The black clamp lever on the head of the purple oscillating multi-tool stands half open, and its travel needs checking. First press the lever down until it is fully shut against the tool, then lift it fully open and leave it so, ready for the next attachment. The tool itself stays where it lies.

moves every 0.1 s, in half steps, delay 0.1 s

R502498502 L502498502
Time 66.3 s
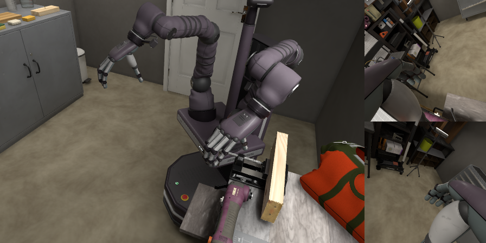C535 R457615466500600500409500458114t515476637i521609641m504609641r487610636l472611618e538588544 L545627392500600500591500542114t515524637i521391641m504391640r487390636l472389618e607584482

Rt508505502i500504499m500501500
Rt538528503i502518494m500509500r500505499l500501500
Rt565565490i503529487m500533495r498518496l497506496
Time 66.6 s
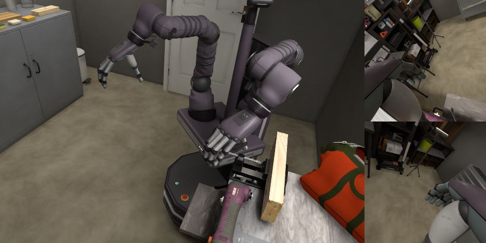C535 R457615466500600500409500458114t517476638i521610640m504610641r487610636l472611618e538588544 L545627392500600500591500542114t515524637i521391641m504391640r487390636l472389618e607584482

R499498504t560596465i505539476m500541490r497533489l494513491 L499498504
Rt516606447i503525483m500545478r496537483l489521483
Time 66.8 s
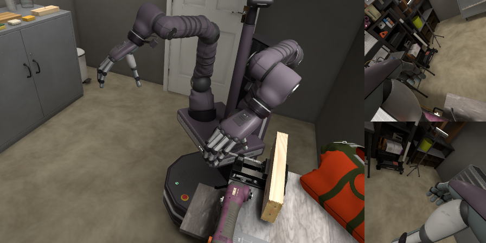C535 R457615466500600500409500458106t557505640i523628634m504624640r487618635l471611618e538588544 L545627392500600500591500542114t515524637i521391641m504391640r487390636l472389618e607584482

Rt482577457i502513490m500526483r497527484l490521481
Ri501508492m500511490r498513489l494510491
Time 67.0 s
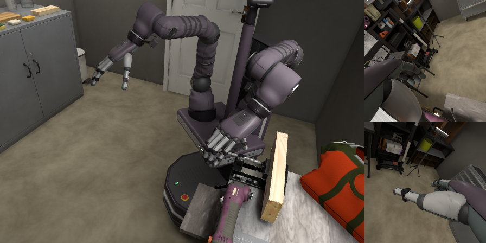C535 R457615466500600500409500458061t592577605i526651618m504656629r484644625l466622611e538588544 L545627392500600500591500542114t515524637i521391641m504391640r487390636l472389618e607584482

Rt484511496i501503496m500498501r499507493l498504496
Rt492498506i502491508m500460523r500488509l499499501
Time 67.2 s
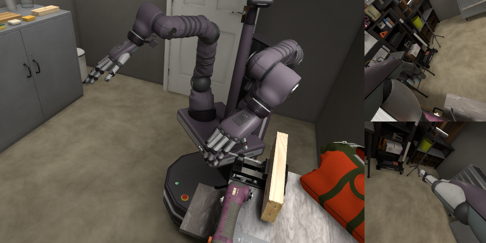C535 R457615466500600500409500458033t570613585i526656615m504667620r483656616l460632602e538588544 L545627392500600500591500542114t515524637i521391641m504391640r487390636l472389618e607584482

Rt490488515i503482516m501394514r504427526l503466519
Rt483480518i502467523m502374459r508377490l512414508
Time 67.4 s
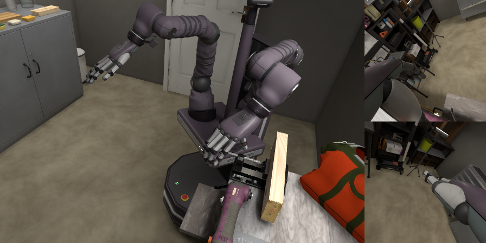C535 R457615466500600500409500458025t563615586i527654616m504655629r482656616l460632601e538588544 L545627392500600500591500542114t515524637i521391641m504391640r487390636l472389618e607584482

Rt475478516i501474516m501416425r508395436l517403463
Rt480489504i501483509m501475439r505452424l514440439
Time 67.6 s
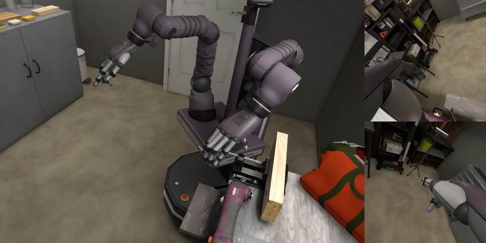C535 R457615466500600500409500458000t554604600i529637630m505556630r487577637l464588622e538588544 L545627392500600500591500542114t515524637i521391641m504391640r487390636l472389618e607584482

Rt490496500i500492503
Rt497498498i500496502m500501494
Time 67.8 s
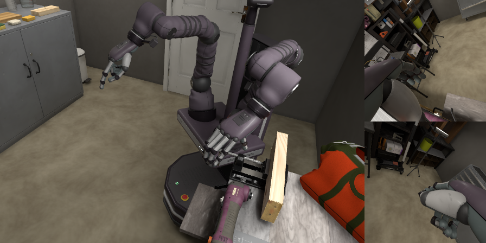C535 R457615466500600500409500458000t537592606i530622638m505531573r492527573l477528576e538588544 L545627392500600500591500542114t515524637i521391641m504391640r487390636l472389618e607584482

Rt500496501l501501494
Rt499496501l500502495 Lt508495502i500496499m500499500
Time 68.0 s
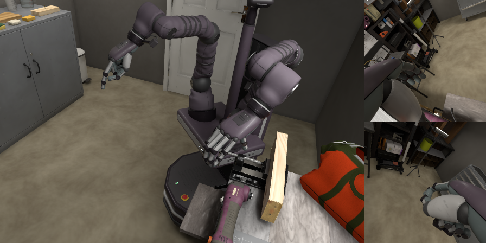C535 R457615466500600500409500458000t535593604i530618640m506531569r492529561l478528561e538588544 L545627392500600500591500542114t515524637i521391641m504391640r487390636l472389618e607584482

Lt538472503i502482494m500491500r500495499l500499500
Lt566435490i503471487m500467495r498482496l497494496
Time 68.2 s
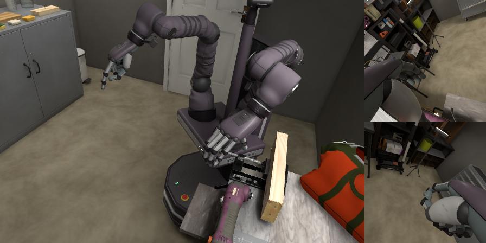C535 R457615466500600500409500458000t535589605i530618640m505532568r492529561l479529558e538588544 L545627392500600500591500542114t517524638i521390640m504390641r487390636l472389618e607584482

Lt560404465i505461476m500459490r497467489l494487491
Lt515394447i503475483m500455478r496463483l489479483
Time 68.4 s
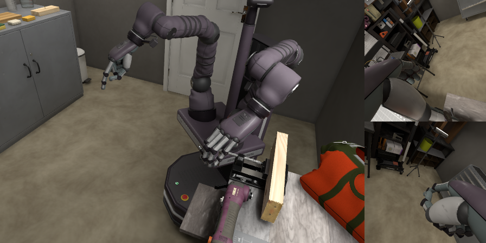C535 R457615466500600500409500458000t534589605i530618640m505532568r492529561l478530556e538588544 L545627392500600500591500542106t557495640i523372634m504376640r487382635l471389618e607584482

Lt481423457i502487490m500474483r497473484l490479481
Lt474461478i501492492m500489491r498487489l494490491
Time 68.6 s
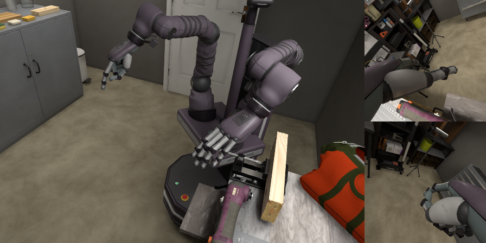C535 R457615466500600500409500458000t534589605i530618640m505532568r492529561l478530556e538588544 L545627392500600500591500542061t591423606i526349618m504344629r484355625l466378611e607584482

L502498502t484488495i501497496m500502501r499493493l498496496
Lt493503506i502506505m500540523r500512509l499502501
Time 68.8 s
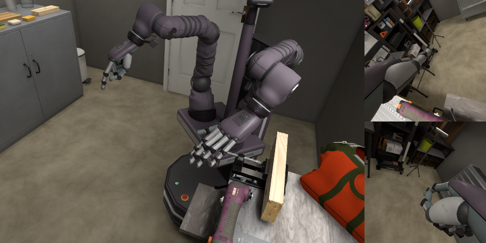C535 R457615466500600500409500458000t534589605i530618640m505532568r492529561l478530556e538588544 L545627392500600500591500542033t569387585i526344615m504333620r483344616l460368602e607584482

Lt490512515i503520517m501606513r504573526l502534519
Lt483520518i503527521m502626458r508623490l512586508
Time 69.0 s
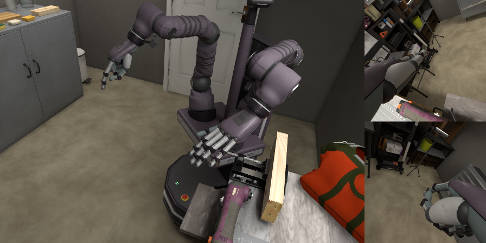C535 R457615466500600500409500458000t534589605i530618640m505532568r492529561l478530556e538588544 L545627392500600500591500542025t563385587i527345615m504345629r482344616l460368602e607584482

Lt475521513i501529518m501584425r508605436l518596464
Lt482513505m501525440r505548424l514559437
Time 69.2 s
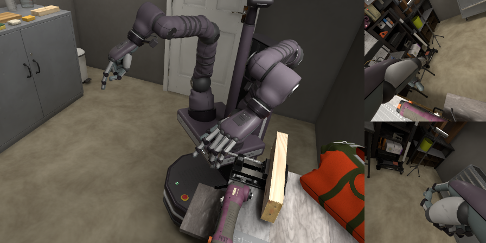C535 R457615466500600500409500458000t534589605i530618640m505532568r492529561l478530556e538588544 L545627392500600500591500542000t554397600i530362629m505444629r487423637l464411621e607584482

Lt489505500i500511505l506515454
Lt498503500m500499494l502499485
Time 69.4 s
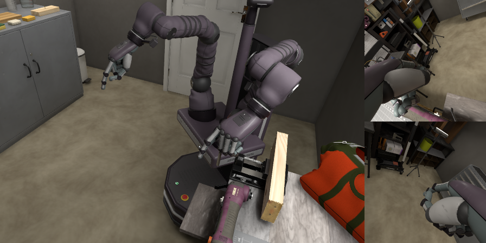C535 R457615466500600500409500458000t534589605i530618640m505532568r492529561l478530556e538588544 L545627392500600500591500542000t537408605i529379638m505470574r492473573l477472575e607584482

Lt500503501m500499497l501498494
R515506494498496498500 L506502503498496502500t500503501
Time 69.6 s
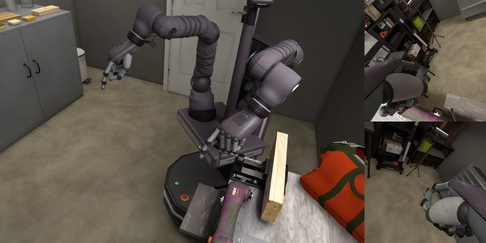C535 R457615466500600500409500458000t534589605i530618640m505532568r492529561l478530556e538588544 L545627392500600500591500542000t535409604i530382640m506469569r492471561l478471561e607584482

R538516479497490495500 L514510502498488502500
R566528464495482491500 L520518501497482504500
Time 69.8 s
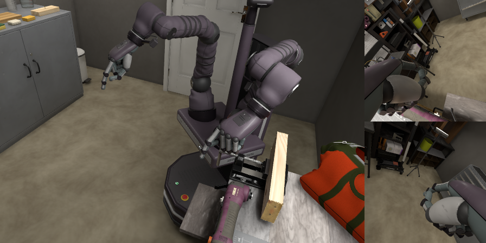C535 R457615466500600500409500458000t534589605i530618640m505532568r492529561l478530556e538588545 L545627392500600500591500542000t535411605i530383640m506468567r492471561l479469557e607584483

R591538449496476489500 L524524502497478504500
R604546441496472487500 L526524502495478503500
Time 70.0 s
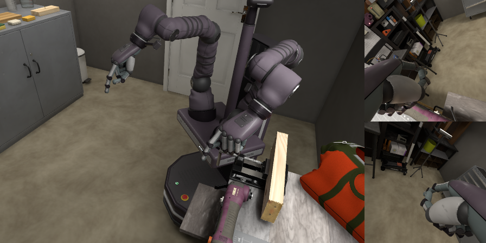C535 R461617463502600499411502454000t534589605i530618640m505532568r492529561l478530556e539587545 L547629392499600500589501546000t535411605i530383640m506468567r492471561l479469556e608584485

R611550438494470487500 L526524502495478503500
R613552436494468487500 L526524502495478503500
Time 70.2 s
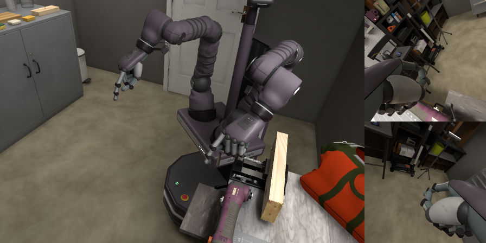C535 R470621458506600498415504447000t534589605i530618640m505532568r492529561l478530556e541587546 L549631392498600499585502552000t535412605i530383640m506468567r492471561l479469556e609584487

R615550437492468487500 L526526502495478505500
R615550437492468487500 L526526502495476505500
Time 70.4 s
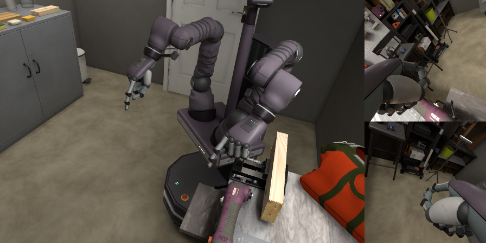C535 R479625453510599497420506440000t534589605i530618640m505532568r492529561l478530556e543587547 L551633392497600497582504557000t535412605i530383640m506468567r492471561l479469556e610584490

R613550436492468485500 L526526502495476503500
R613550434494468485500 L524524504495476503500
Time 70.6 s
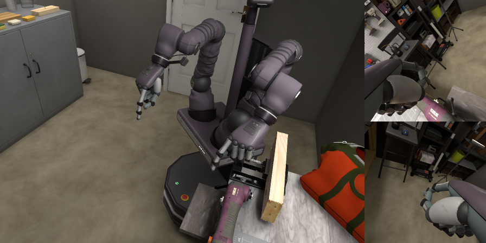C535 R489630447514599497427508433000t534589605i530618640m505532568r492529561l478530556e544587547 L553636392496600496578506563000t535412605i530383640m506468567r492471561l479469556e610585493

R611552434494468485500e512512476 L524526502495478503500
R611552434494470485500 L524526502495478503500
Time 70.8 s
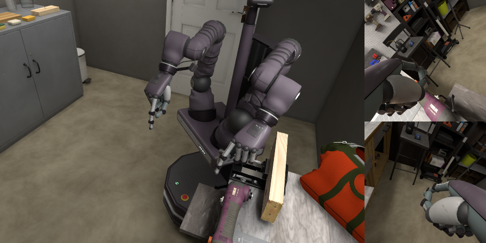C535 R499634442518598496434510426000t534589605i530618640m505532568r492529561l478530556e545587546 L555638392495600494573507568000t535412605i530383640m506468567r492471561l479469556e610584496

R611552434492470485500 L526528502495478503500
R611550434492470485500 L526528502495476503500
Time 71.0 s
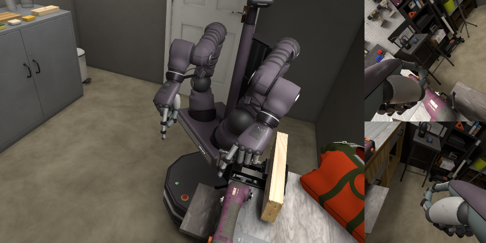C535 R508638436522597497441511420000t534589605i530618640m505532568r492529561l478530556e546588544 L557640392495600493569509572000t535412605i530383640m506468567r492471561l479469556e610584499

R611552434492468485500 L524528502495476503500
R613550434492468485500 L524530502495476503500
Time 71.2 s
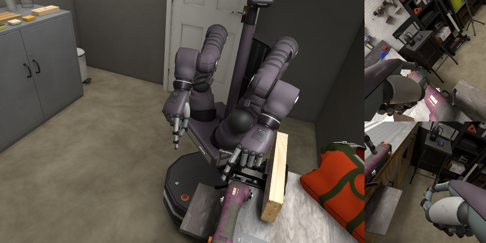C535 R518642430527596497449512415000t534589605i530618640m505532568r492529561l478530556e547590541 L559643392494599491564511576000t535412605i530383640m506468567r492471561l479469556e609584501

R611550434492470487500 L524532502495478503500
R602546443494472487500 L524532502495478503500
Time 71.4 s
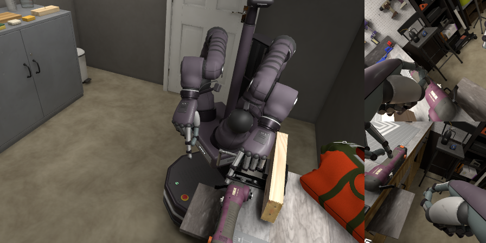C535 R528647425531595499457512410000t534589605i530618640m505532568r492529561l478530556e546592537 L561645391494599490558512581000t535412605i530383640m506468567r492471561l479469556e607584504

R587538451494476489500 L524532502495478503500
R560528467495484491500 L518524503497482504500
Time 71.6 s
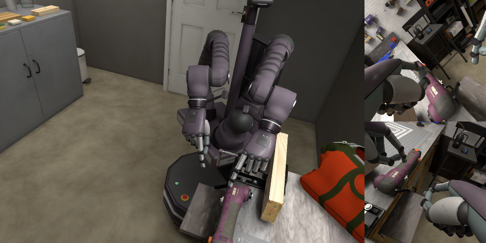C535 R537651419534594500466512407000t534589605i530618640m505532568r492529561l478530556e547594534 L563648391493599488553514584000t535412605i530383640m506468567r492471561l479469556e606584506

L512514504
L506504503
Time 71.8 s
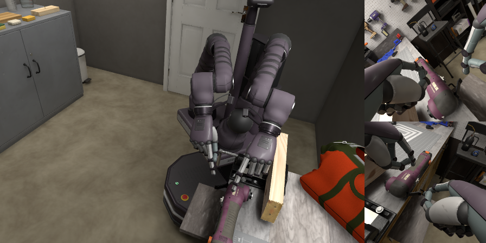C535 R543654416537593501472512405000t534589605i530618640m505532568r492529561l478530556e546596531 L565651391493599487547515587000t535412605i530383640m506468567r492471561l479469556e604584508

hold
hold
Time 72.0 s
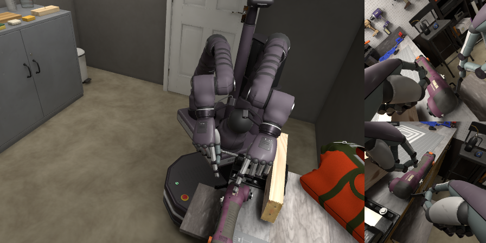C535 R544654415538593501473512405000t534589605i530618640m505532568r492529561l478530556e546596530 L565651391493599486546515588000t535412605i530383640m506468567r492471561l479469556e603584508

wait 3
R499496504
hold
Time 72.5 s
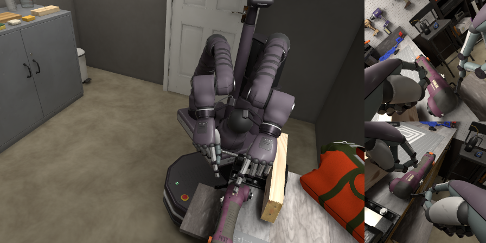C535 R544654415538593500473512405000t534589605i530618640m505532568r492529561l478530556e546596530 L565651391493599487546515588000t535412605i530383640m506468567r492471561l479469556e603584508

L499498504
hold
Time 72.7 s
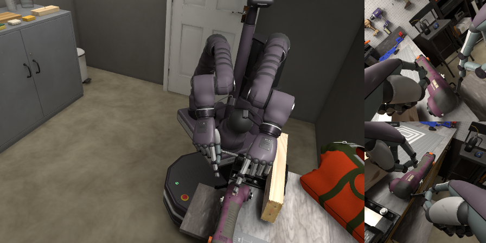C535 R544654415538593500473512405000t534589605i530618640m505532568r492529561l478530556e546596530 L565651391493599487546515588000t535412605i530383640m506468567r492471561l479469556e603584508

hold
L500498502
hold
Re509504495
Re517508493
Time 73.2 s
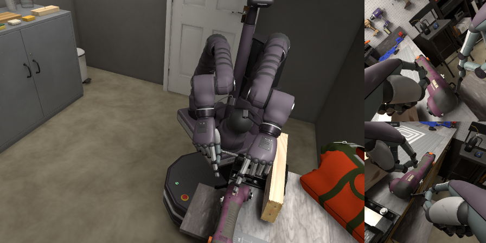C535 R544654415538593500473512405000t534589605i530618640m505532568r492529561l478530556e546596530 L565651391493599487546515588000t535412605i530383640m506468567r492471561l479469556e603584508

Re524510490
R502502502 L500502502
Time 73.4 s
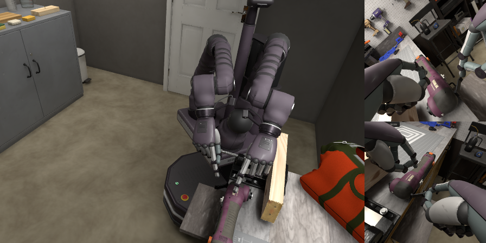C535 R544654415538593500473512405000t534589605i530618640m505532568r492529561l478530556e547597530 L565651391493599487546515588000t535412605i530383640m506468567r492471561l479469556e603584508

R503512505 L501516504
R503522505 L503530507
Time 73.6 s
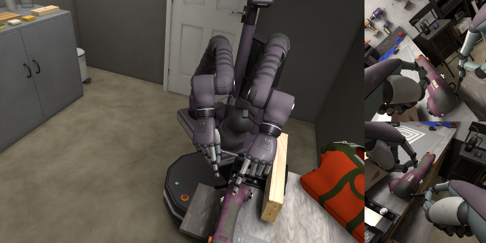C535 R545654415538593500473512404000t534589605i530618640m505532568r492529561l478530556e549597529 L565651391493599487546515588000t535412605i530383640m506468567r492471561l479469556e603584508

R504528503502498502500 L503534505
R504528499 L501532504
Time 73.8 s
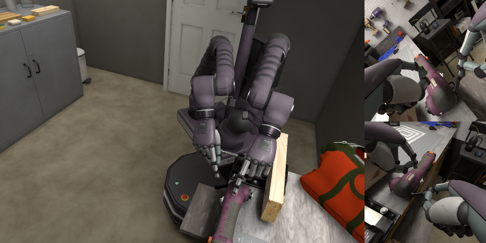C535 R545656415538593500473512405000t534589605i530618640m505532568r492529561l478530556e550597529 L566654392493599487546515588000t535412605i530383640m506468567r492471561l479469556e603584508

R505524495501500506500 L501530506
R505520491503500507500 L503530507
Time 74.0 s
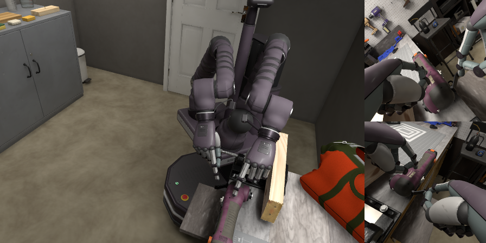C535 R545658415537593501473512404000t534589605i530618640m505532568r492529561l478530556e550598529 L566656392493599487546515588000t535412605i530383640m506468567r492471561l479469556e603584508

R508512485503500509500 L505530509
R509506481503500509500 L504534511
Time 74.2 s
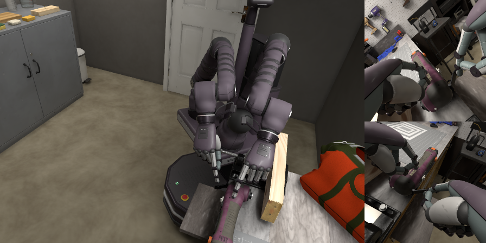C535 R546660415536593502473512404000t534589605i530618640m505532568r492529561l478530556e551599528 L566659392493599486546516588000t535412605i530381640m506468567r492471561l479469556e603584508

R510502477502500510500 L504538513
R510498475504500511500 L504542513505500497500i498506502
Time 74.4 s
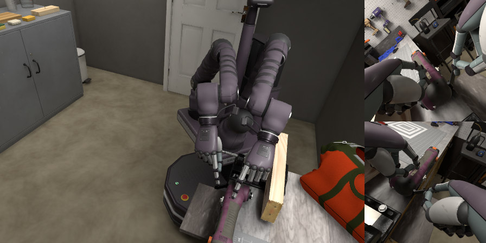C535 R546661413533594503473512405000t534589605i530618640m505532568r492529561l478530556e552600526 L566660393491598484545518587000t535412605i531378638m506468567r492471561l479469556e604584508

R512498476504500511500 L502544510i498507503
R514498476 L500544510i497513506
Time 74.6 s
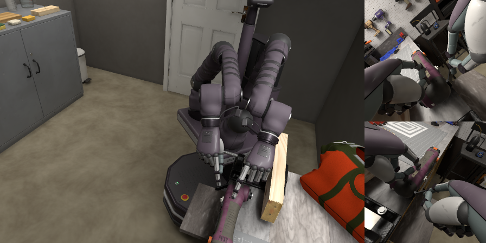C535 R547661411530595504472512405000t534589605i529617641m505532568r492529561l478530556e554602524 L567661393490598482545520587000t535412605i531373636m506468567r492471561l479469556e605584509

R515500480 L501540508i497517507
R515500484e514518486 L499538506i497519508
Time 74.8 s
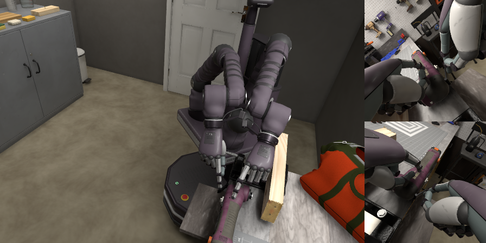C535 R548661409528596505472513405000t534589605i529617641m505532568r492529561l478530556e555605522 L567662394489597480545523586000t535412605i531370634m506468567r492471561l479469556e606585510

R510500489e516514490 Li497521509
R505498495500500500500e513510494 Li497525510
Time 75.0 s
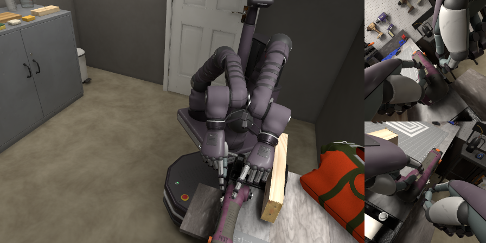C535 R549661408527596505472513405000t534589605i530617640m505532568r492529561l478530556e556606520 L567663394488597479545524586000t535412605i531369633m506468567r492471561l479469556e606585510

Li497526511
Li496528511
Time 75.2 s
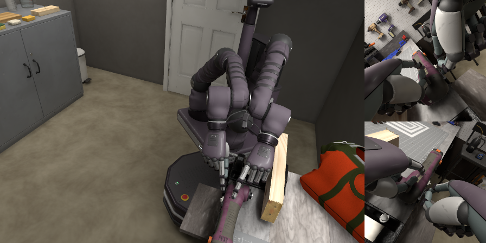C535 R550661408527596505472513405000t534589605i529617641m505532568r492529561l478530556e557607520 L567663394488597478545525586000t535412605i531369633m506468567r492471561l479469556e607585510

Li496530511
Ri502501499 Li496531511
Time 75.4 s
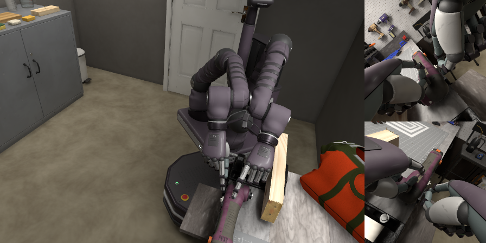C535 R550661407527596505471513405000t534589605i528617641m505532568r492529561l478530556e557607519 L567663394487597478544525586000t535412605i531370634m506468567r492471561l479469556e607585510

Li496532511
Li496534512
R493494495498498498500 Li496535512
R483486491498496498500 Li495536511
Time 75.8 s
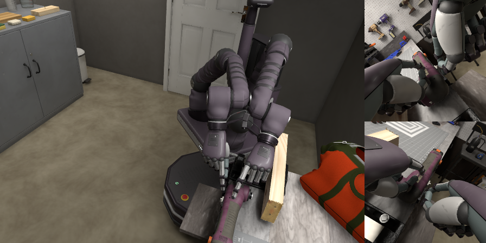C535 R550661407527596505471513405000t534589605i529617640m505532568r492529561l478530556e557607519 L567663393487597478544526586000t535412605i531371635m506468567r492471561l479469556e607585510

R480480485498496498500i502501500 Li495538511
R483478481 Li495536510
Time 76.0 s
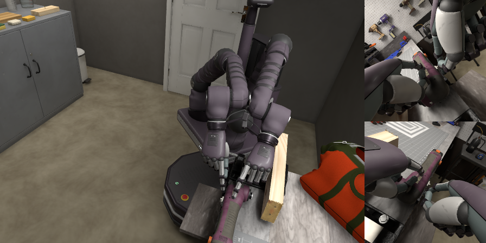C535 R549660407528596504472512405000t534589605i530617640m505532568r492529561l478530556e556608519 L567662393487597477544526586000t535412605i531372636m506468567r492471561l479469556e607585510

R491482478 Li495537510
R497490477i499499500
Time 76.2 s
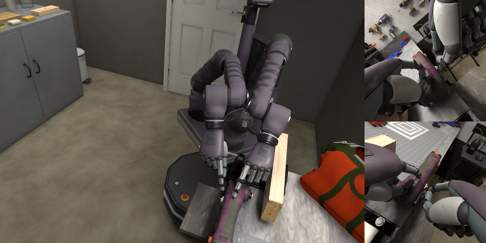C535 R548658405528596504473512404000t534589605i531618640m505532568r492529561l478530556e554609518 L567662393487597477544526586000t535412605i531373636m506468567r492471561l479469556e607585510

R501500482
R504510488i499500500
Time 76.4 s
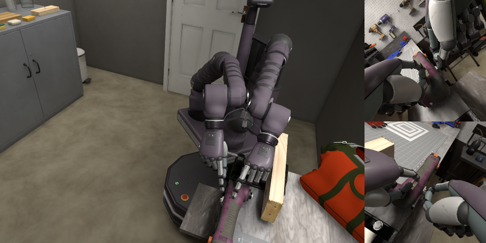C535 R547657404528596505473512404000t534589605i530618640m505532568r492529561l478530556e553611516 L567662393487597477544526586000t535412605i531374636m506468567r492471561l479469556e607585510

R503520494
R502522498 Li495537510
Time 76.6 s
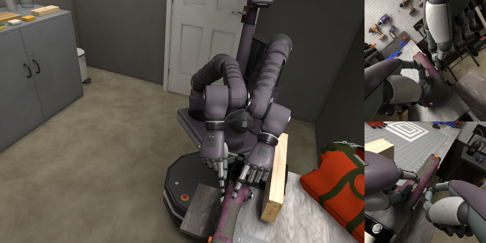C535 R548658402528596505473512404000t534589605i530617640m505532568r492529561l478530556e553612514 L567662393487597477544526586000t535412605i531374636m506468567r492471561l479469556e607585510

R502522498
R502518498
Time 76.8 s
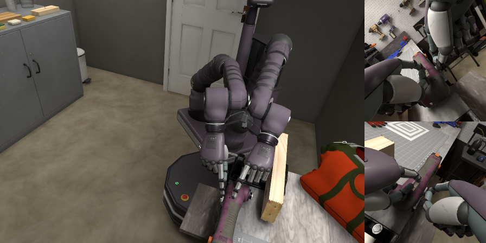C535 R548660402528596505473512404000t534589605i530618640m505532568r492529561l478530556e554612514 L567662393487597477544526586000t535412605i531374636m506468567r492471561l479469556e607585510

R502514500
hold
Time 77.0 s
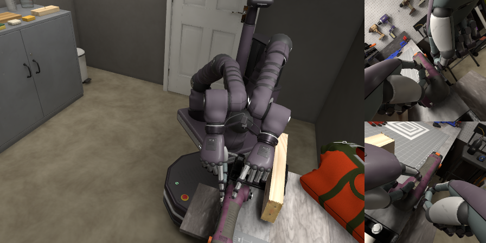C535 R548661402528596504473512404000t534589605i529618640m505532568r492529561l478530556e554612514 L567662393487597477544526586000t535412605i530374636m506468567r492471561l479469556e607585510

hold
hold
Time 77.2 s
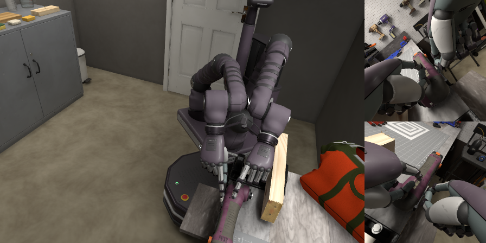C535 R548662402528596504473511404000t534589605i529618640m505532568r492529561l478530556e554612515 L567662393487597477544526586000t535412605i530374636m506468567r492471561l479469556e607585510

hold
Re490498498
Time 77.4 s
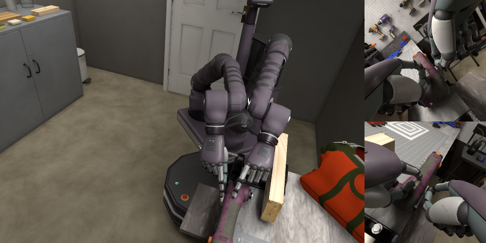C535 R548662402528596503473511404000t534589605i529618640m505532568r492529561l478530556e554612515 L567662393487597477544526586000t535412605i530374636m506468567r492471561l479469556e607585510

Re477492503
Re465488505 Li496538510
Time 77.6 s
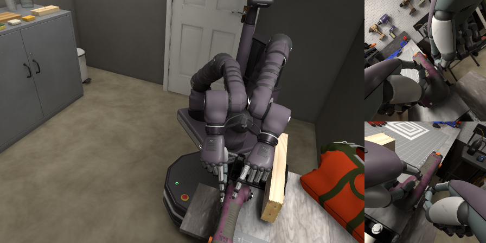C535 R549662402528596503473511404000t534589605i530618640m505532568r492529561l478530556e554611515 L567662393487597477544526586000t535412605i530374636m506468567r492471561l479469556e607585510

R498504500i500499501e459486506
Re456486507
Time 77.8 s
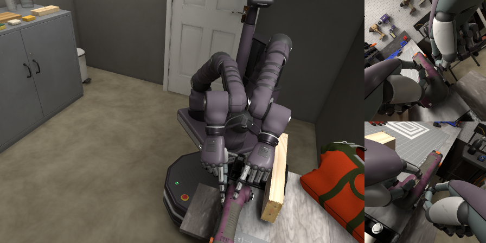C535 R549662402528596504473512404000t534589605i530619639m505532568r492529561l478530556e552610515 L567662393487597477544526586000t535412605i528374636m506468567r492471561l479469556e606585510

Ri499497501e456486507 Li499538510
R500498500i500498500e454488509
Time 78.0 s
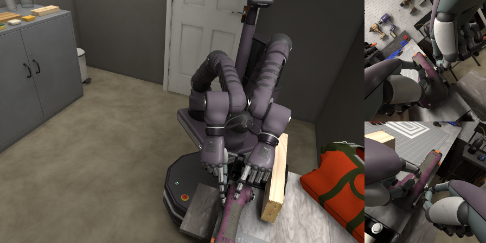C535 R549663402528596505473512404000t534589605i530619640m505532568r492529561l478530556e548609516 L567662393487597477543526586000t535412605i527374636m506468567r492471561l479469556e606585510

Re452490507 L498538512
Re450492507
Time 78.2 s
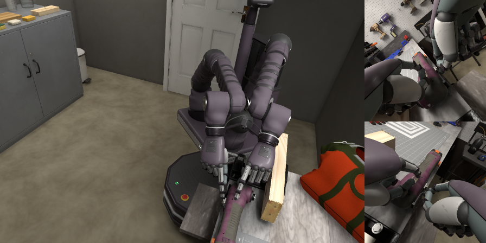C535 R549662402528596505473512404000t534589605i529617640m505532568r492529561l478530556e544608517 L567662393488597477543526587000t535412605i527374636m506468567r492471561l479469556e606585511

Re448496506 Li501538510
Re449498504
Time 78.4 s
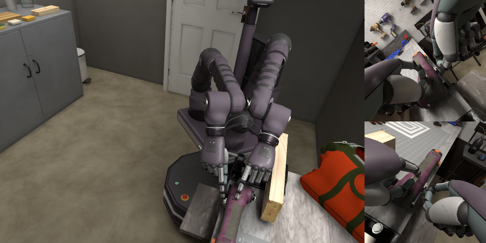C535 R549662402528596505473513404000t534589605i530617640m505532568r492529561l478530556e540607517 L568662393488597477543526587000t535412605i527373636m506468567r492471561l479469556e606585511

Re447502504
Re451504503 Li502538510
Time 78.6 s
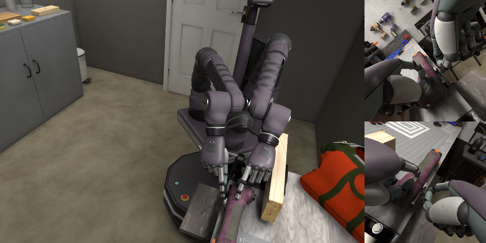C535 R549662402528596505473512404000t534589605i530617640m505532568r492529561l478530556e536607517 L568662393488597477542526587000t535412605i526373636m506468567r492471561l479469556e605585511

R504500503 Li503539510
R510502503
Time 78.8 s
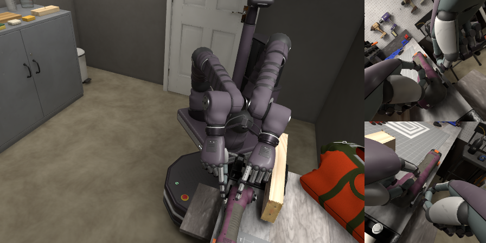C535 R549662402528596505473512404000t534589605i530617640m505532568r492529561l478530556e532607517 L568662393488597477542526587000t535412605i526373636m506468567r492471561l479469556e605585511

R513502508
R512500512 Li504539509
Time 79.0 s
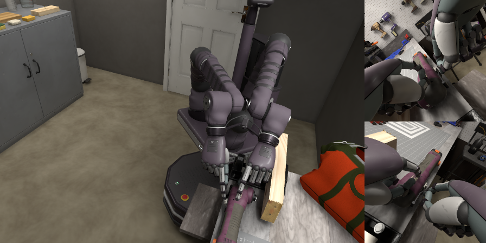C535 R550662402528596505473512404000t534589605i530617640m505532568r492529561l478530556e530607518 L568662393488597477542526587000t535412605i526374636m506468567r492471561l479469556e605585511

R510500516
R508500515 Li505539509
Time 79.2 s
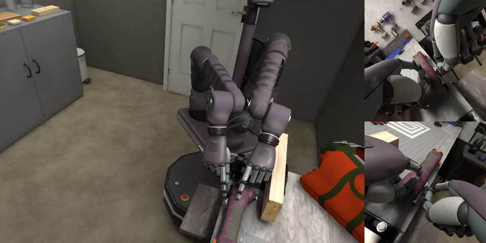C535 R551663403528596504473512404000t534589605i529617640m505532568r492529561l478530556e531607518 L568662393488597477542526587000t535412605i526375637m506468567r492471561l479469556e605584511

R503500517i501500500
R502500516 Li506537509
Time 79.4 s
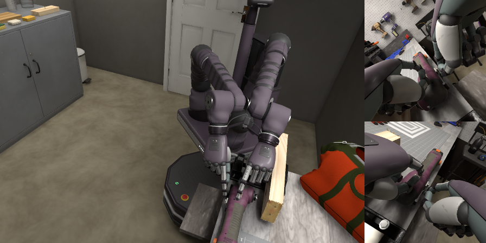C535 R551663404528596504473512405000t534589605i529620639m505532568r492529561l478530556e531605520 L568662393488597477542526587000t535412605i527377637m506468567r492471561l479469556e605584511

R495498517i501497502 Li506536508
R487496516
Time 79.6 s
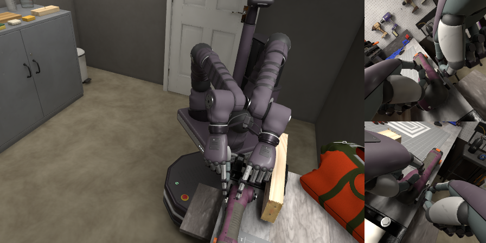C535 R551663406528596504473512405000t534589605i529622638m505532568r492529561l478530556e531604521 L568662393488596477541526587000t535412605i529378638m506468567r492471561l479469556e605585511

R481496515498498498500i501493503 Li505535508
R477496515i501491503 Li503537508
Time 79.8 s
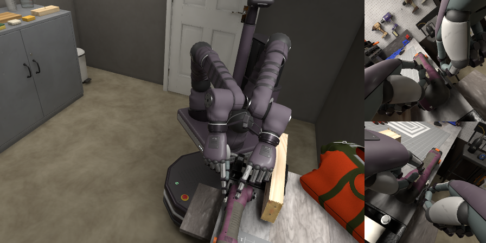C535 R551662407528596504473512405000t534589605i530624638m505532568r492529561l478530556e530603522 L568662393487596477541526587000t535412605i531379638m506468567r492471561l479469556e605585511

R477496517499498496500i500490504 Li502534508
R477494519499500496500i500499500
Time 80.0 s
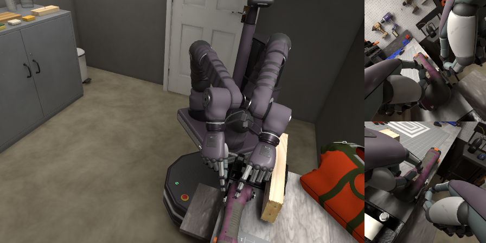C535 R549662408529596504474512404000t534589605i530616641m505532568r492529561l478530556e529602523 L568662393487596477541526587000t535412605i532379638m506468567r492471561l479469556e605585511

R480496523499500496500i499502499 Li502533508
R486498528499500496500
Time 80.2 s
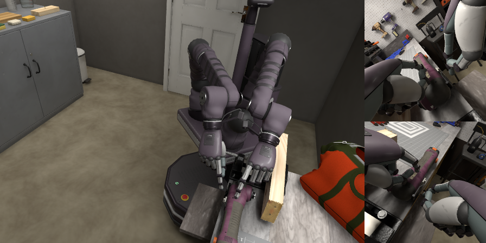C535 R548662410530595504474512404000t534589605i530615641m505532568r492529561l478530556e527601525 L568662393487596477541526587000t535412605i532378638m506468567r492471561l479469556e605585511

R489498531499500496500 Li501532508
R493500531499500496500i500501500
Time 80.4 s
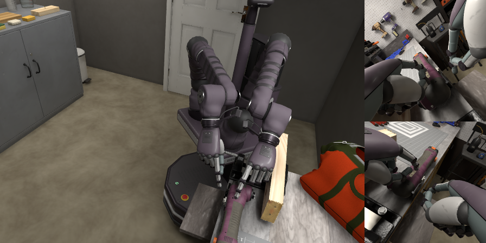C535 R547662412531595503474512404000t534589605i529617640m505532568r492529561l478530556e526600527 L568662393487596477541526587000t535412605i532378638m506468567r492471561l479469556e605585511

R499500530499500496500 Li500535509
R504498525499500496500
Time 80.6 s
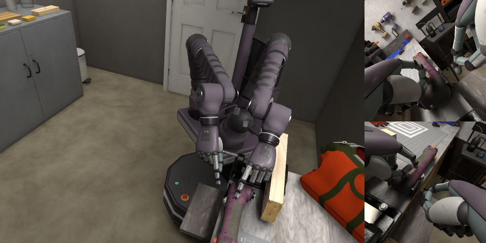C535 R546661414532595503474511404000t534589605i529618640m505532568r492529561l478530556e525598530 L568662393487596477541526587000t535412605i531377637m506468567r492471561l479469556e605585511

R500488516 Li501532509
R491474505 Li501533509
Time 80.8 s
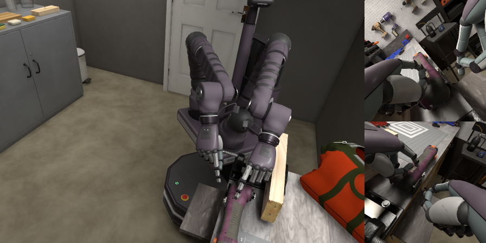C535 R547661416533594502474511404000t534589605i529618640m505532568r492529561l478530556e524596532 L568662393487597477541526587000t535412605i531377638m506468567r492471561l479469556e605585511

R483458495 Li501534509
R479452489
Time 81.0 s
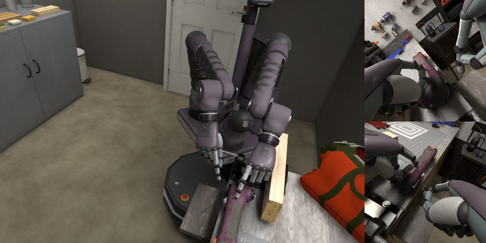C535 R546659417533594502474511404000t534589605i529618640m505532568r492529561l478530556e524596533 L568662393487597477541526587000t535412605i530375637m506468567r492471561l479469556e605585511

R483462491
Li502536509
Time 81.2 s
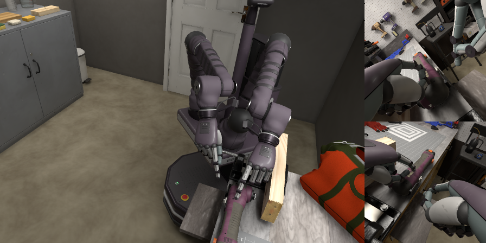C535 R545655416533594502474511404000t534589605i529618640m505532568r492529561l478530556e524596533 L568662393488597477542526587000t535412605i530375637m506468567r492471561l479469556e605585511

hold
Li502537509
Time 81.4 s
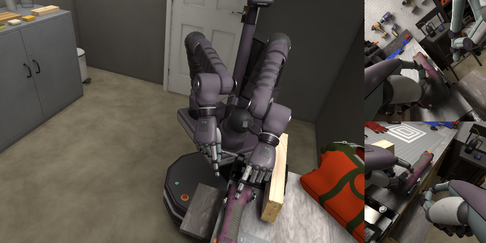C535 R544653415533594502474512404000t534589605i529618640m505532568r492529561l478530556e523596532 L568662393488597477541526587000t535412605i530375637m506468567r492471561l479469556e605585511

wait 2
Li502537509
R498500500 Li502538509
R498502498
hold
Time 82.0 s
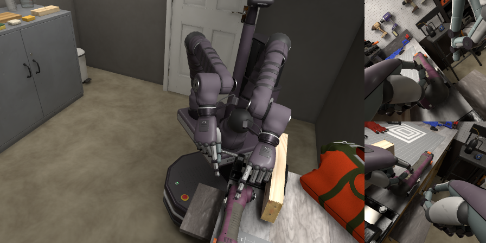C535 R544653415533594502474511404000t534589605i529618640m505532568r492529561l478530556e523596532 L568662393488597477541526587000t535412605i530376637m506468567r492471561l479469556e605585511

hold
R496500499 Li502538509
hold
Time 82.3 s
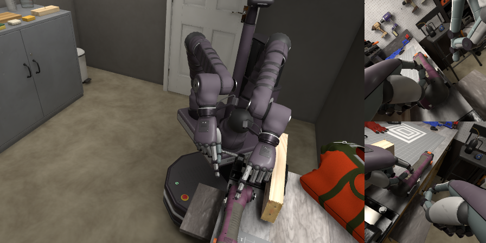C535 R544653415533594502474511404000t534589605i529618640m505532568r492529561l478530556e523597532 L568662393488597477541526587000t535412605i530376637m506468567r492471561l479469556e605585511

hold
R501502480504492501500
R506504460506484503500 L494542513520506487500
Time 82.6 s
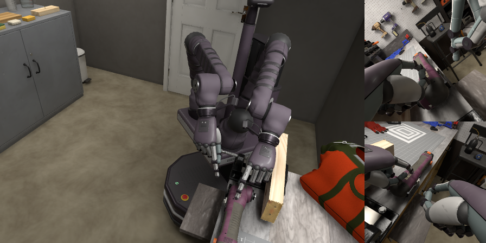C535 R544653415533594502474511404000t534589605i529618640m505532568r492529561l478530556e523597532 L568662393488597477541526587000t535412605i530376637m506468567r492471561l479469556e605585511

R509510443509480505500 L494542511
R508512436509478507500 L496542512520504487500
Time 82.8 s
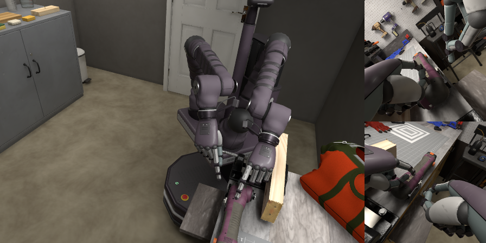C535 R545654412532594506479513403000t534589605i529618640m505532568r492529561l478530556e523599528 L568662393487596477541526587000t535412605i530376637m506468567r492471561l479469556e605585511

R505514442509478507500 L496540512
R499516453507480505500 L496540512521504485500
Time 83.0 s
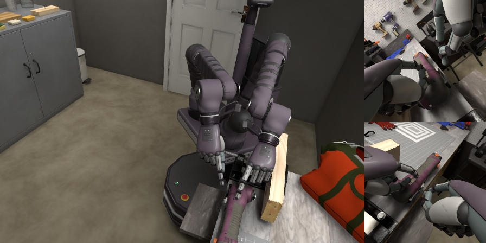C535 R546655406529595510485515402000t534589605i529618640m505532568r492529561l478530556e525606521 L568662393487596477540527588000t535412605i531376637m506468567r492471561l479469556e605585511

R499520467506486503500
R501522480
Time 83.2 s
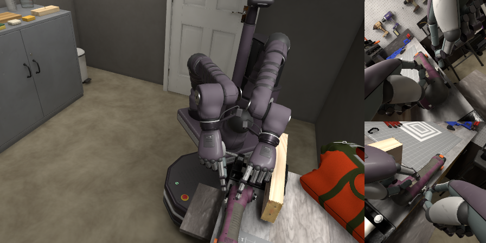C535 R546656403527595514490517402000t534589605i529618640m505532568r492529561l478530556e528613513 L568662392488596477540526588000t535412605i531376637m506468567r492471561l479469556e604584511

R502524490
R503522494
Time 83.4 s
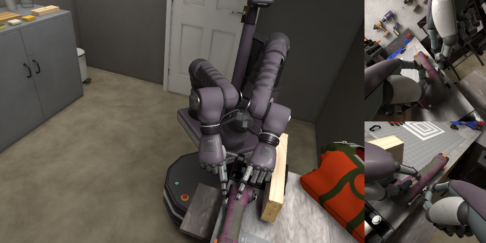C535 R546658401527595516492518402000t534589605i529618640m505532568r492529561l478530556e530617510 L569662392488596476540526588000t535412605i531376637m506468567r492471561l479469556e604584511

R505518497
R509512497
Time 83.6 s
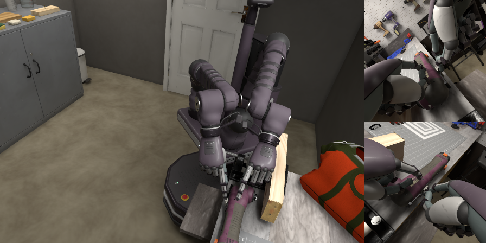C535 R546660401526595516492518402000t534589605i529618640m505532568r492529561l478530556e530618509 L569662392488596477539526588000t535412605i531376637m506468567r492471561l479469556e604584511

hold
hold
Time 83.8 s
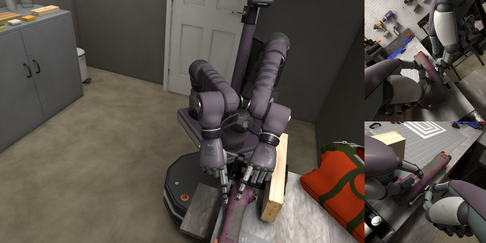C535 R547661401526595516492518402000t534589605i529618640m505532568r492529561l478530556e530618509 L569662392488596476539526588000t535412605i531376637m506468567r492471561l479469556e604584511

hold
hold
R504498499
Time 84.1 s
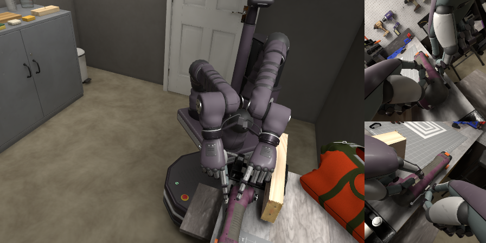C535 R547661400526595516492518402000t534589605i529618640m505532568r492529561l478530556e530618509 L569662392488596476539526588000t535412605i531376637m506468567r492471561l479469556e604584511

R508500499 L490540515520510487500
R512500498500502500500 L487540516520512487500
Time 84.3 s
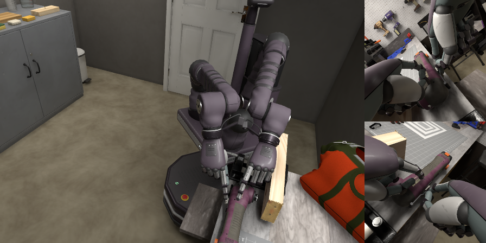C535 R548661400526595516492518402000t534589605i528617641m505532568r492529561l478530556e530618509 L569662392488596476539526588000t535412605i530376637m506468567r492471561l479469556e604584511

R512500498i502500499
R510500502500500500500 L487540516
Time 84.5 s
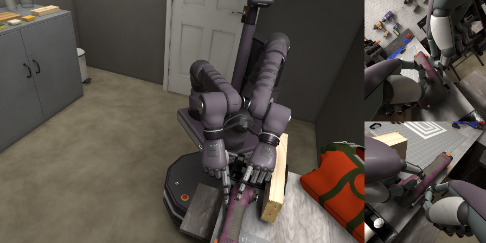C535 R549661400526595515491518402000t534589605i528617641m505532568r492529561l478530556e531618509 L568662392488596476540527588000t535412605i529376637m506468567r492471561l479469556e604584511

R509502507i504501499 L490542515521510485500
R508504511
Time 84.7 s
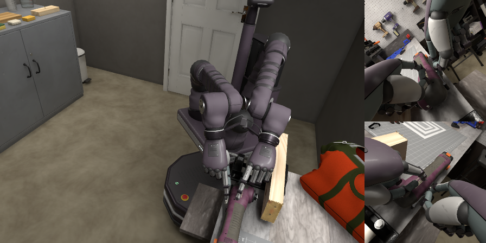C535 R549661400526595515490518402000t534589605i527616640m505532568r492529561l478530556e531618509 L568662392488596476540527588000t535412605i529376637m506468567r492471561l479469556e604584511

R508504515i505500500
R507504519i506499500 L492542515
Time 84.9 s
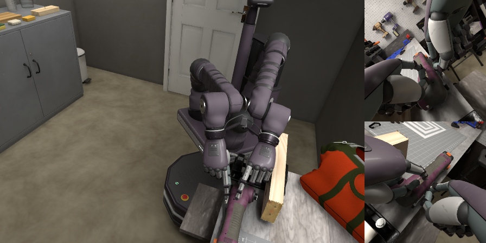C535 R550661401526595515490518402000t534589605i527619639m505532568r492529561l478530556e531617510 L568662392488596476541527587000t535412605i529376637m506468567r492471561l479469556e604584511

R507504521
R505504521i506496501
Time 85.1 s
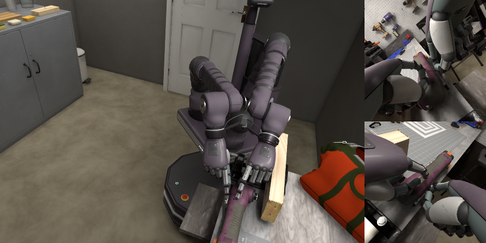C535 R550662402526595515490518402000t534589605i528624637m505532568r492529561l478530556e530615511 L568662392488596476541527587000t535412605i530376637m506468567r492471561l479469556e605584511

R503504519i506491504 Li503539508
Ri506488505
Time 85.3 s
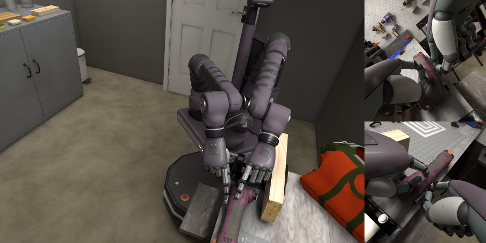C535 R550662403526595515490518402000t534589605i529627635m505532568r492529561l478530556e529613513 L568662392488596476541527587000t535412605i530376637m506468567r492471561l479469556e605585511

Ri505485506 Li503538508
Ri504484507 Li503536508
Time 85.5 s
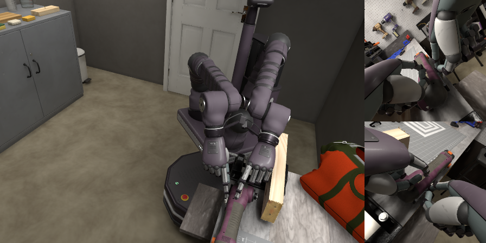C535 R549662404526595515489518402000t534589605i530628636m505532568r492529561l478530556e528612514 L568662392488596476541527587000t535412605i531378638m506468567r492471561l479469556e605585511

Ri504483507
Ri504482507
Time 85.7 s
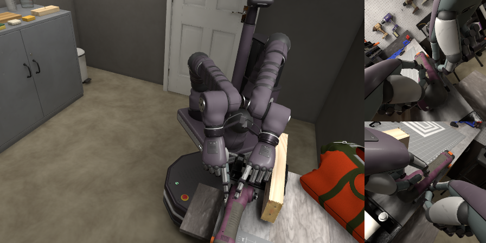C535 R549662404526595514489518402000t534589605i530627636m505532568r492529561l478530556e528612514 L568662392487596476541527587000t535412605i532378638m506468567r492471561l479469556e605585511

Li501535508
R507502507i504481506 L496544516523504485500i500534508
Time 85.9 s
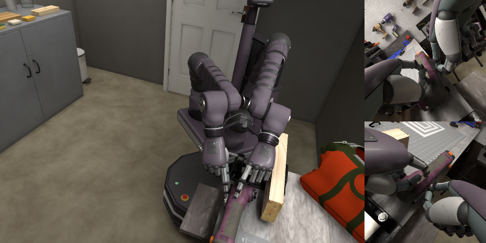C535 R549662404526595514489518402000t534589605i530626637m505532568r492529561l478530556e528612514 L568662392487596476541527587000t535412605i532378638m506468567r492471561l479469556e605585511

R505500509i504480506 L496544514523500485500
R502500510 L498544514523496485500
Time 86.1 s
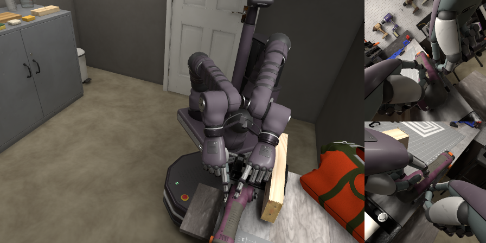C535 R549662404526595514489518402000t534589605i530624637m505532568r492529561l478530556e528612514 L568662393487596476541527587000t535412605i532378638m506468567r492471561l479469556e605585511

R500500514i503481506 L498544514523494485500
R496502516i501481506 L496542514523494485500i500533508
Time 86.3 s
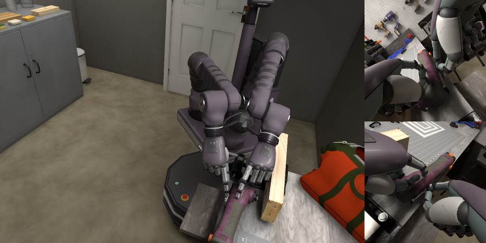C535 R549662404526595514489517402000t534589605i532623638m505532568r492529561l478530556e528612514 L568662393488596476538527588000t535412605i532379638m506468567r492471561l479469556e603584512

R494500515 L496542512523496485500i499532508
R491500517i500479507
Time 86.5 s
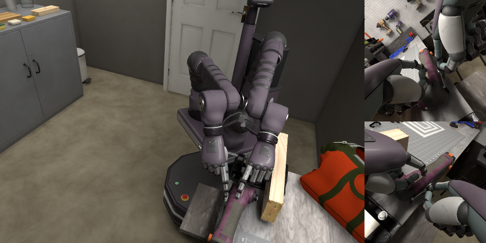C535 R548662405526595514489517402000t534589605i532623637m505532568r492529561l478530556e528611515 L568662393488596476535527590000t535412605i534379638m506468567r492471561l479469556e601584513

R493498519i500478507
R491496521i499484505e479490515 L498542510i497531508
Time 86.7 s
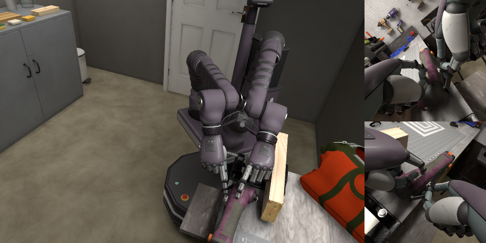C535 R548662406527595515490518402000t534589605i533609643m505532568r492529561l478530556e527611516 L568662393489596476535527590000t535412605i534379638m506468567r492471561l479469556e600584513

R487496520i500493501
R488496523i500497500 Li496531509
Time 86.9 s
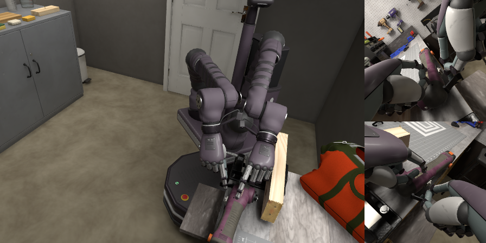C535 R547661408526595515491518402000t534588606i532603644m505532568r492529561l478530556e526609517 L568662393489596476535527590000t535412605i534378638m506468567r492471561l479469556e599584513

R492496525i500499500 L498542510
R496496528i499500500 Li495531509
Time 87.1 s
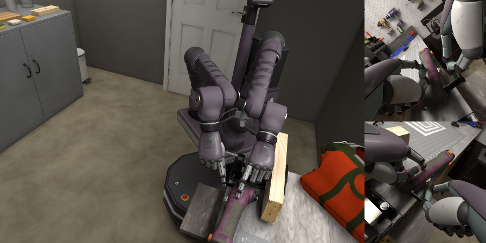C535 R546661410526595515491518402000t534588606i532602644m505532568r492529561l478530556e524608519 L568662393489596476535527590000t535412605i534378638m506468567r492471561l479469556e599584513

R498496528i499502500 Li495533509
R502498527i499507498 Li494533509
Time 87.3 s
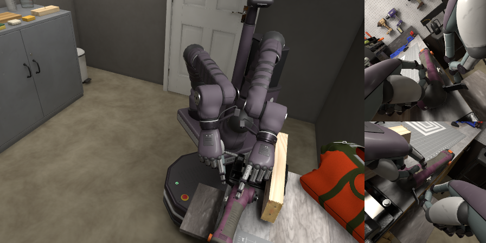C535 R546661412526595515491518402000t534588606i532603644m505532568r492529561l478530556e523606521 L568662393489596476535527590000t535412605i533377638m506468567r492471561l479469556e600584513

R506498525i499510497 Li494534509
R505494519i498511497
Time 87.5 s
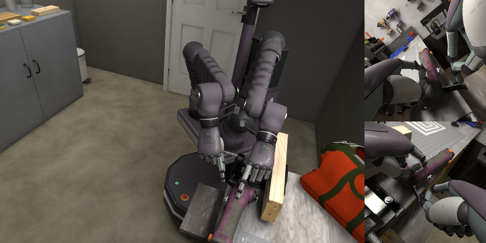C535 R546660414526595515491518402000t534588605i531608643m505532568r492529561l478530556e522604523 L568662393489596476535527590000t535412605i532377638m506468567r492471561l479469556e600584513

R497480508i498508498
R488466496 Li495535509
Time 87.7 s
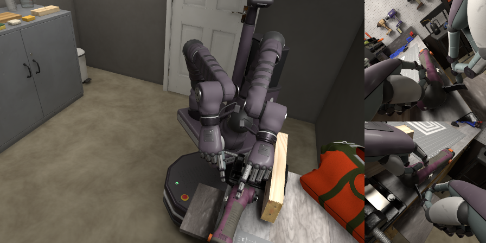C535 R547660416526595515491518402000t534588605i530615641m505532568r492529561l478530556e522603525 L568662393489596476536527590000t535412605i531377638m506468567r492471561l479469556e600584513

R483452489
R484456487 Li495535508
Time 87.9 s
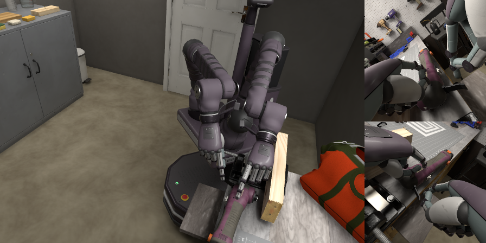C535 R546657416526595515491518402000t534588605i529617640m505532568r492529561l478530556e522603525 L568662393489596476536527589000t535412605i531377638m506468567r492471561l479469556e600584513

R489472492
R495488495 Li495536508
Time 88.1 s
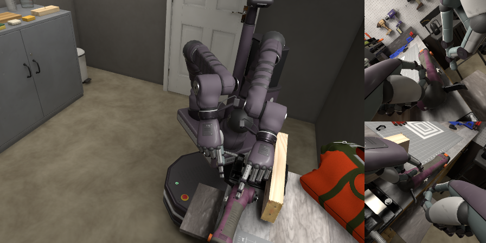C535 R545653415526595515491518402000t534588605i529617640m505532568r492529561l478530556e522603524 L568662393489596475536527589000t535412605i531378638m506468567r492471561l479469556e600584513

Li495536508
hold
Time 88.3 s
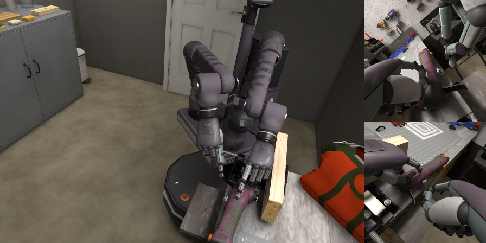C535 R544652415526595515491518402000t534588605i529617640m505532568r492529561l478530556e523604524 L568662393489596475536527589000t535412605i531378638m506468567r492471561l479469556e600584513

Li495536508
hold
hold
Li495537508
R500500498
hold
Li494537508
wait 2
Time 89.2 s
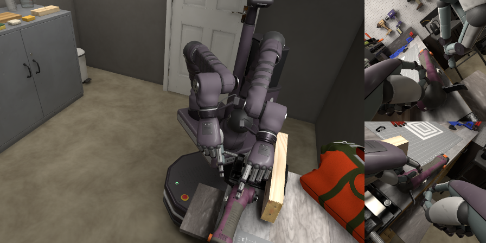C535 R544652415526595515491518402000t534588605i529617640m505532568r492529561l478530556e523604523 L568662393489596475536527589000t535412605i530378639m506468567r492471561l479469556e600584513

R491488505 L499534504
R486476514 L498524500
R479466519 L495508493
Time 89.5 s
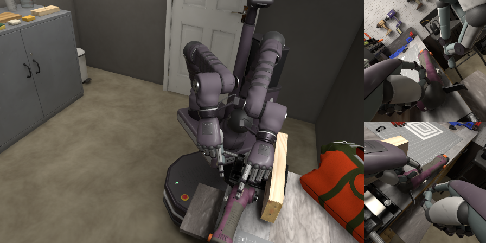C535 R544652415526595516492518402000t534588605i529617640m505532568r492529561l478530556e523604523 L567662393489596476536527589000t535412605i530379639m506468567r492471561l479469556e600584513

R478462523 L494496487
R478462525 L494484485
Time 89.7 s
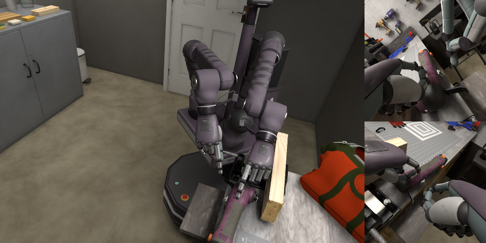C535 R543649416526595515491518402000t534588605i529617640m505532568r492529561l478530556e522603525 L567660392490597477537525590000t535412605i529384641m506468567r492471561l479469556e599584512

R480460527 L494476487i497527504
R480460527 L495466493i497521503
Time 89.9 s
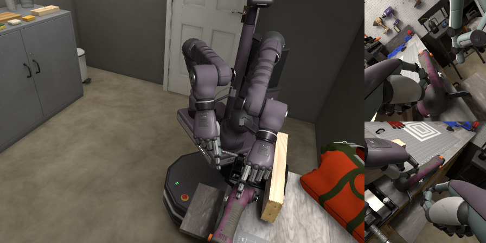C535 R541646418526595515491518402000t534588605i529617640m505532568r492529561l478530556e521601527 L566658391491598480537522590000t535412605i528393643m506468567r492471561l479469556e598583511

R480460527 L497454504i498516501
R480460527 L501434520i500506501
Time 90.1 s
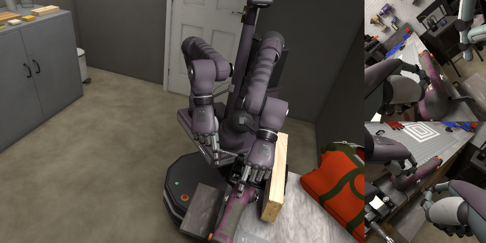C535 R539643420527595516491518402000t534588605i529617640m505532568r492529561l478530556e520600529 L566656390493598483537518591000t535412606i526403645m506468567r492471561l479469556e598583509

R480460527 L506418537i503485498
R480462527 L509410548i504477496
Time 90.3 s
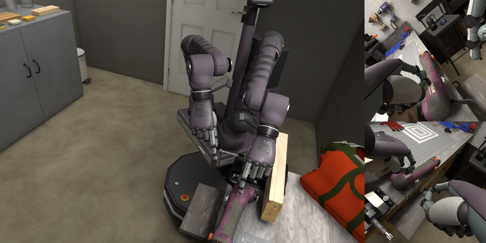C535 R537639422527595515491518402000t534588605i529617640m505532568r492529561l478530556e520599530 L566652391494599485537516591000t535413607i525408645m506468567r492471561l479469556e597583510

R482466524 L510412550i503484496
R487478516 L506438537i501489496
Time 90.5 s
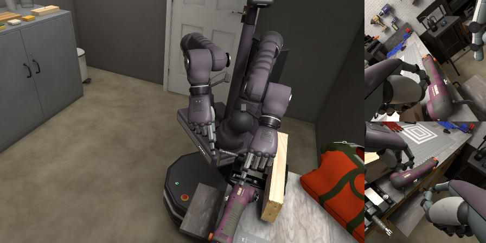C535 R536636424527595515491518402000t534588605i529617640m505532568r492529561l478530556e519598532 L567645394494599485537516591000t535412606i528393644m506468567r492471561l479469556e599584515

R495488509
hold
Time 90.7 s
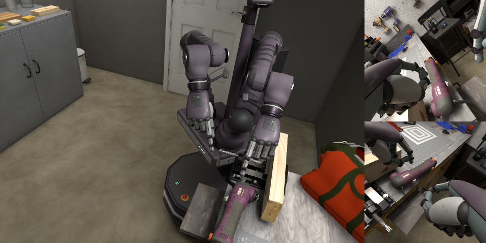C535 R534634425527595515491518402000t534588605i529617640m505532568r492529561l478530556e519597533 L567638398494599485537516591000t535412606i529386641m506468567r492471561l479469556e600586519

hold
hold
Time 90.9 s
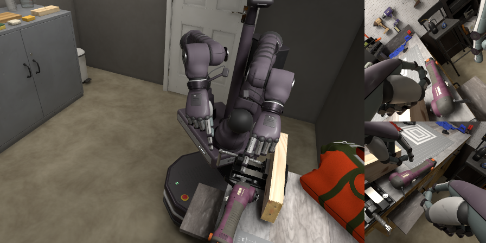C535 R534633426527595516491518402000t534588605i529617640m505532568r492529561l478530556e519597533 L567637399494599485537516591000t535412606i529383640m506468567r492471561l479469556e600586520

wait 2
R501498506
L502498502
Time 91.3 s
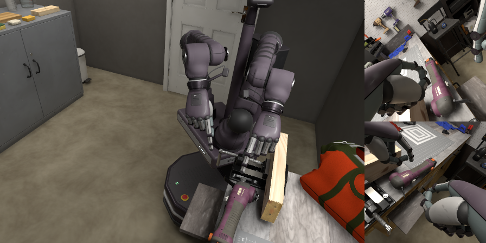C535 R534633426527595516491518402000t534588605i529617640m505532568r492529561l478530556e519597533 L567637399494599485537516591000t535412606i529383640m506468567r492471561l479469556e600586520

hold
R499500504
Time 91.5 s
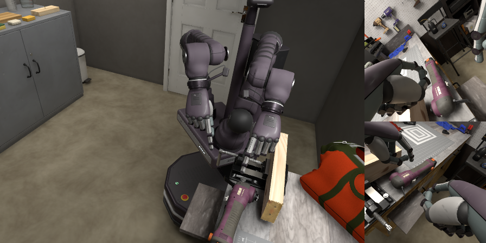C535 R534633426526595516491518402000t534588605i529617640m505532568r492529561l478530556e519597534 L567637399494599485537516591000t535412606i529383640m506468567r492471561l479469556e600586520

hold
hold
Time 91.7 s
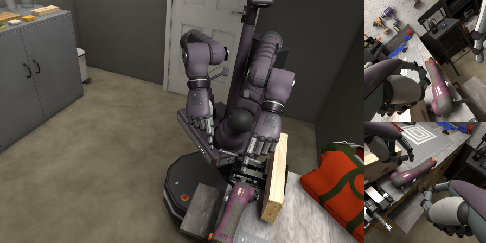C535 R534633426527595516491518402000t534588605i529617640m505532568r492529561l478530556e519597534 L567637399494599485537516591000t535412606i529383640m506468567r492471561l479469556e600586520

hold
hold
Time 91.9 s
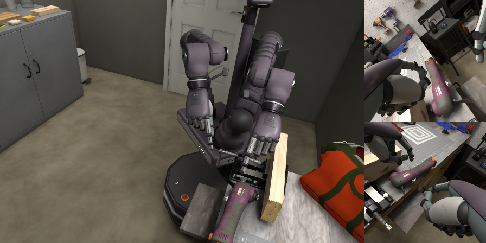C535 R534633426527595516491518402000t534588605i529617640m505532568r492529561l478530556e519597534 L567637399494599485537516591000t535412606i529383640m506468567r492471561l479469556e600586520

hold
hold
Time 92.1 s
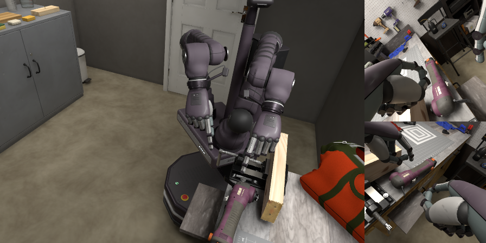C535 R534633426527595516491518402000t534588605i529617640m505532568r492529561l478530556e519597534 L567637399494599485537516591000t535412606i529383640m506468567r492471561l479469556e600586520

hold
hold
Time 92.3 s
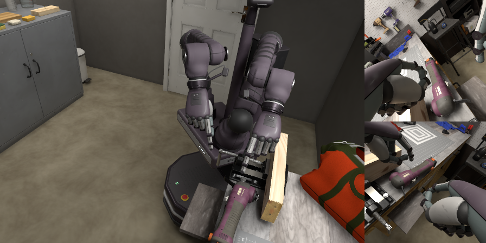C535 R534633426527595516491518402000t534588605i529617640m505532568r492529561l478530556e519597534 L567637399494599485537516591000t535412606i529383640m506468567r492471561l479469556e600586520

done
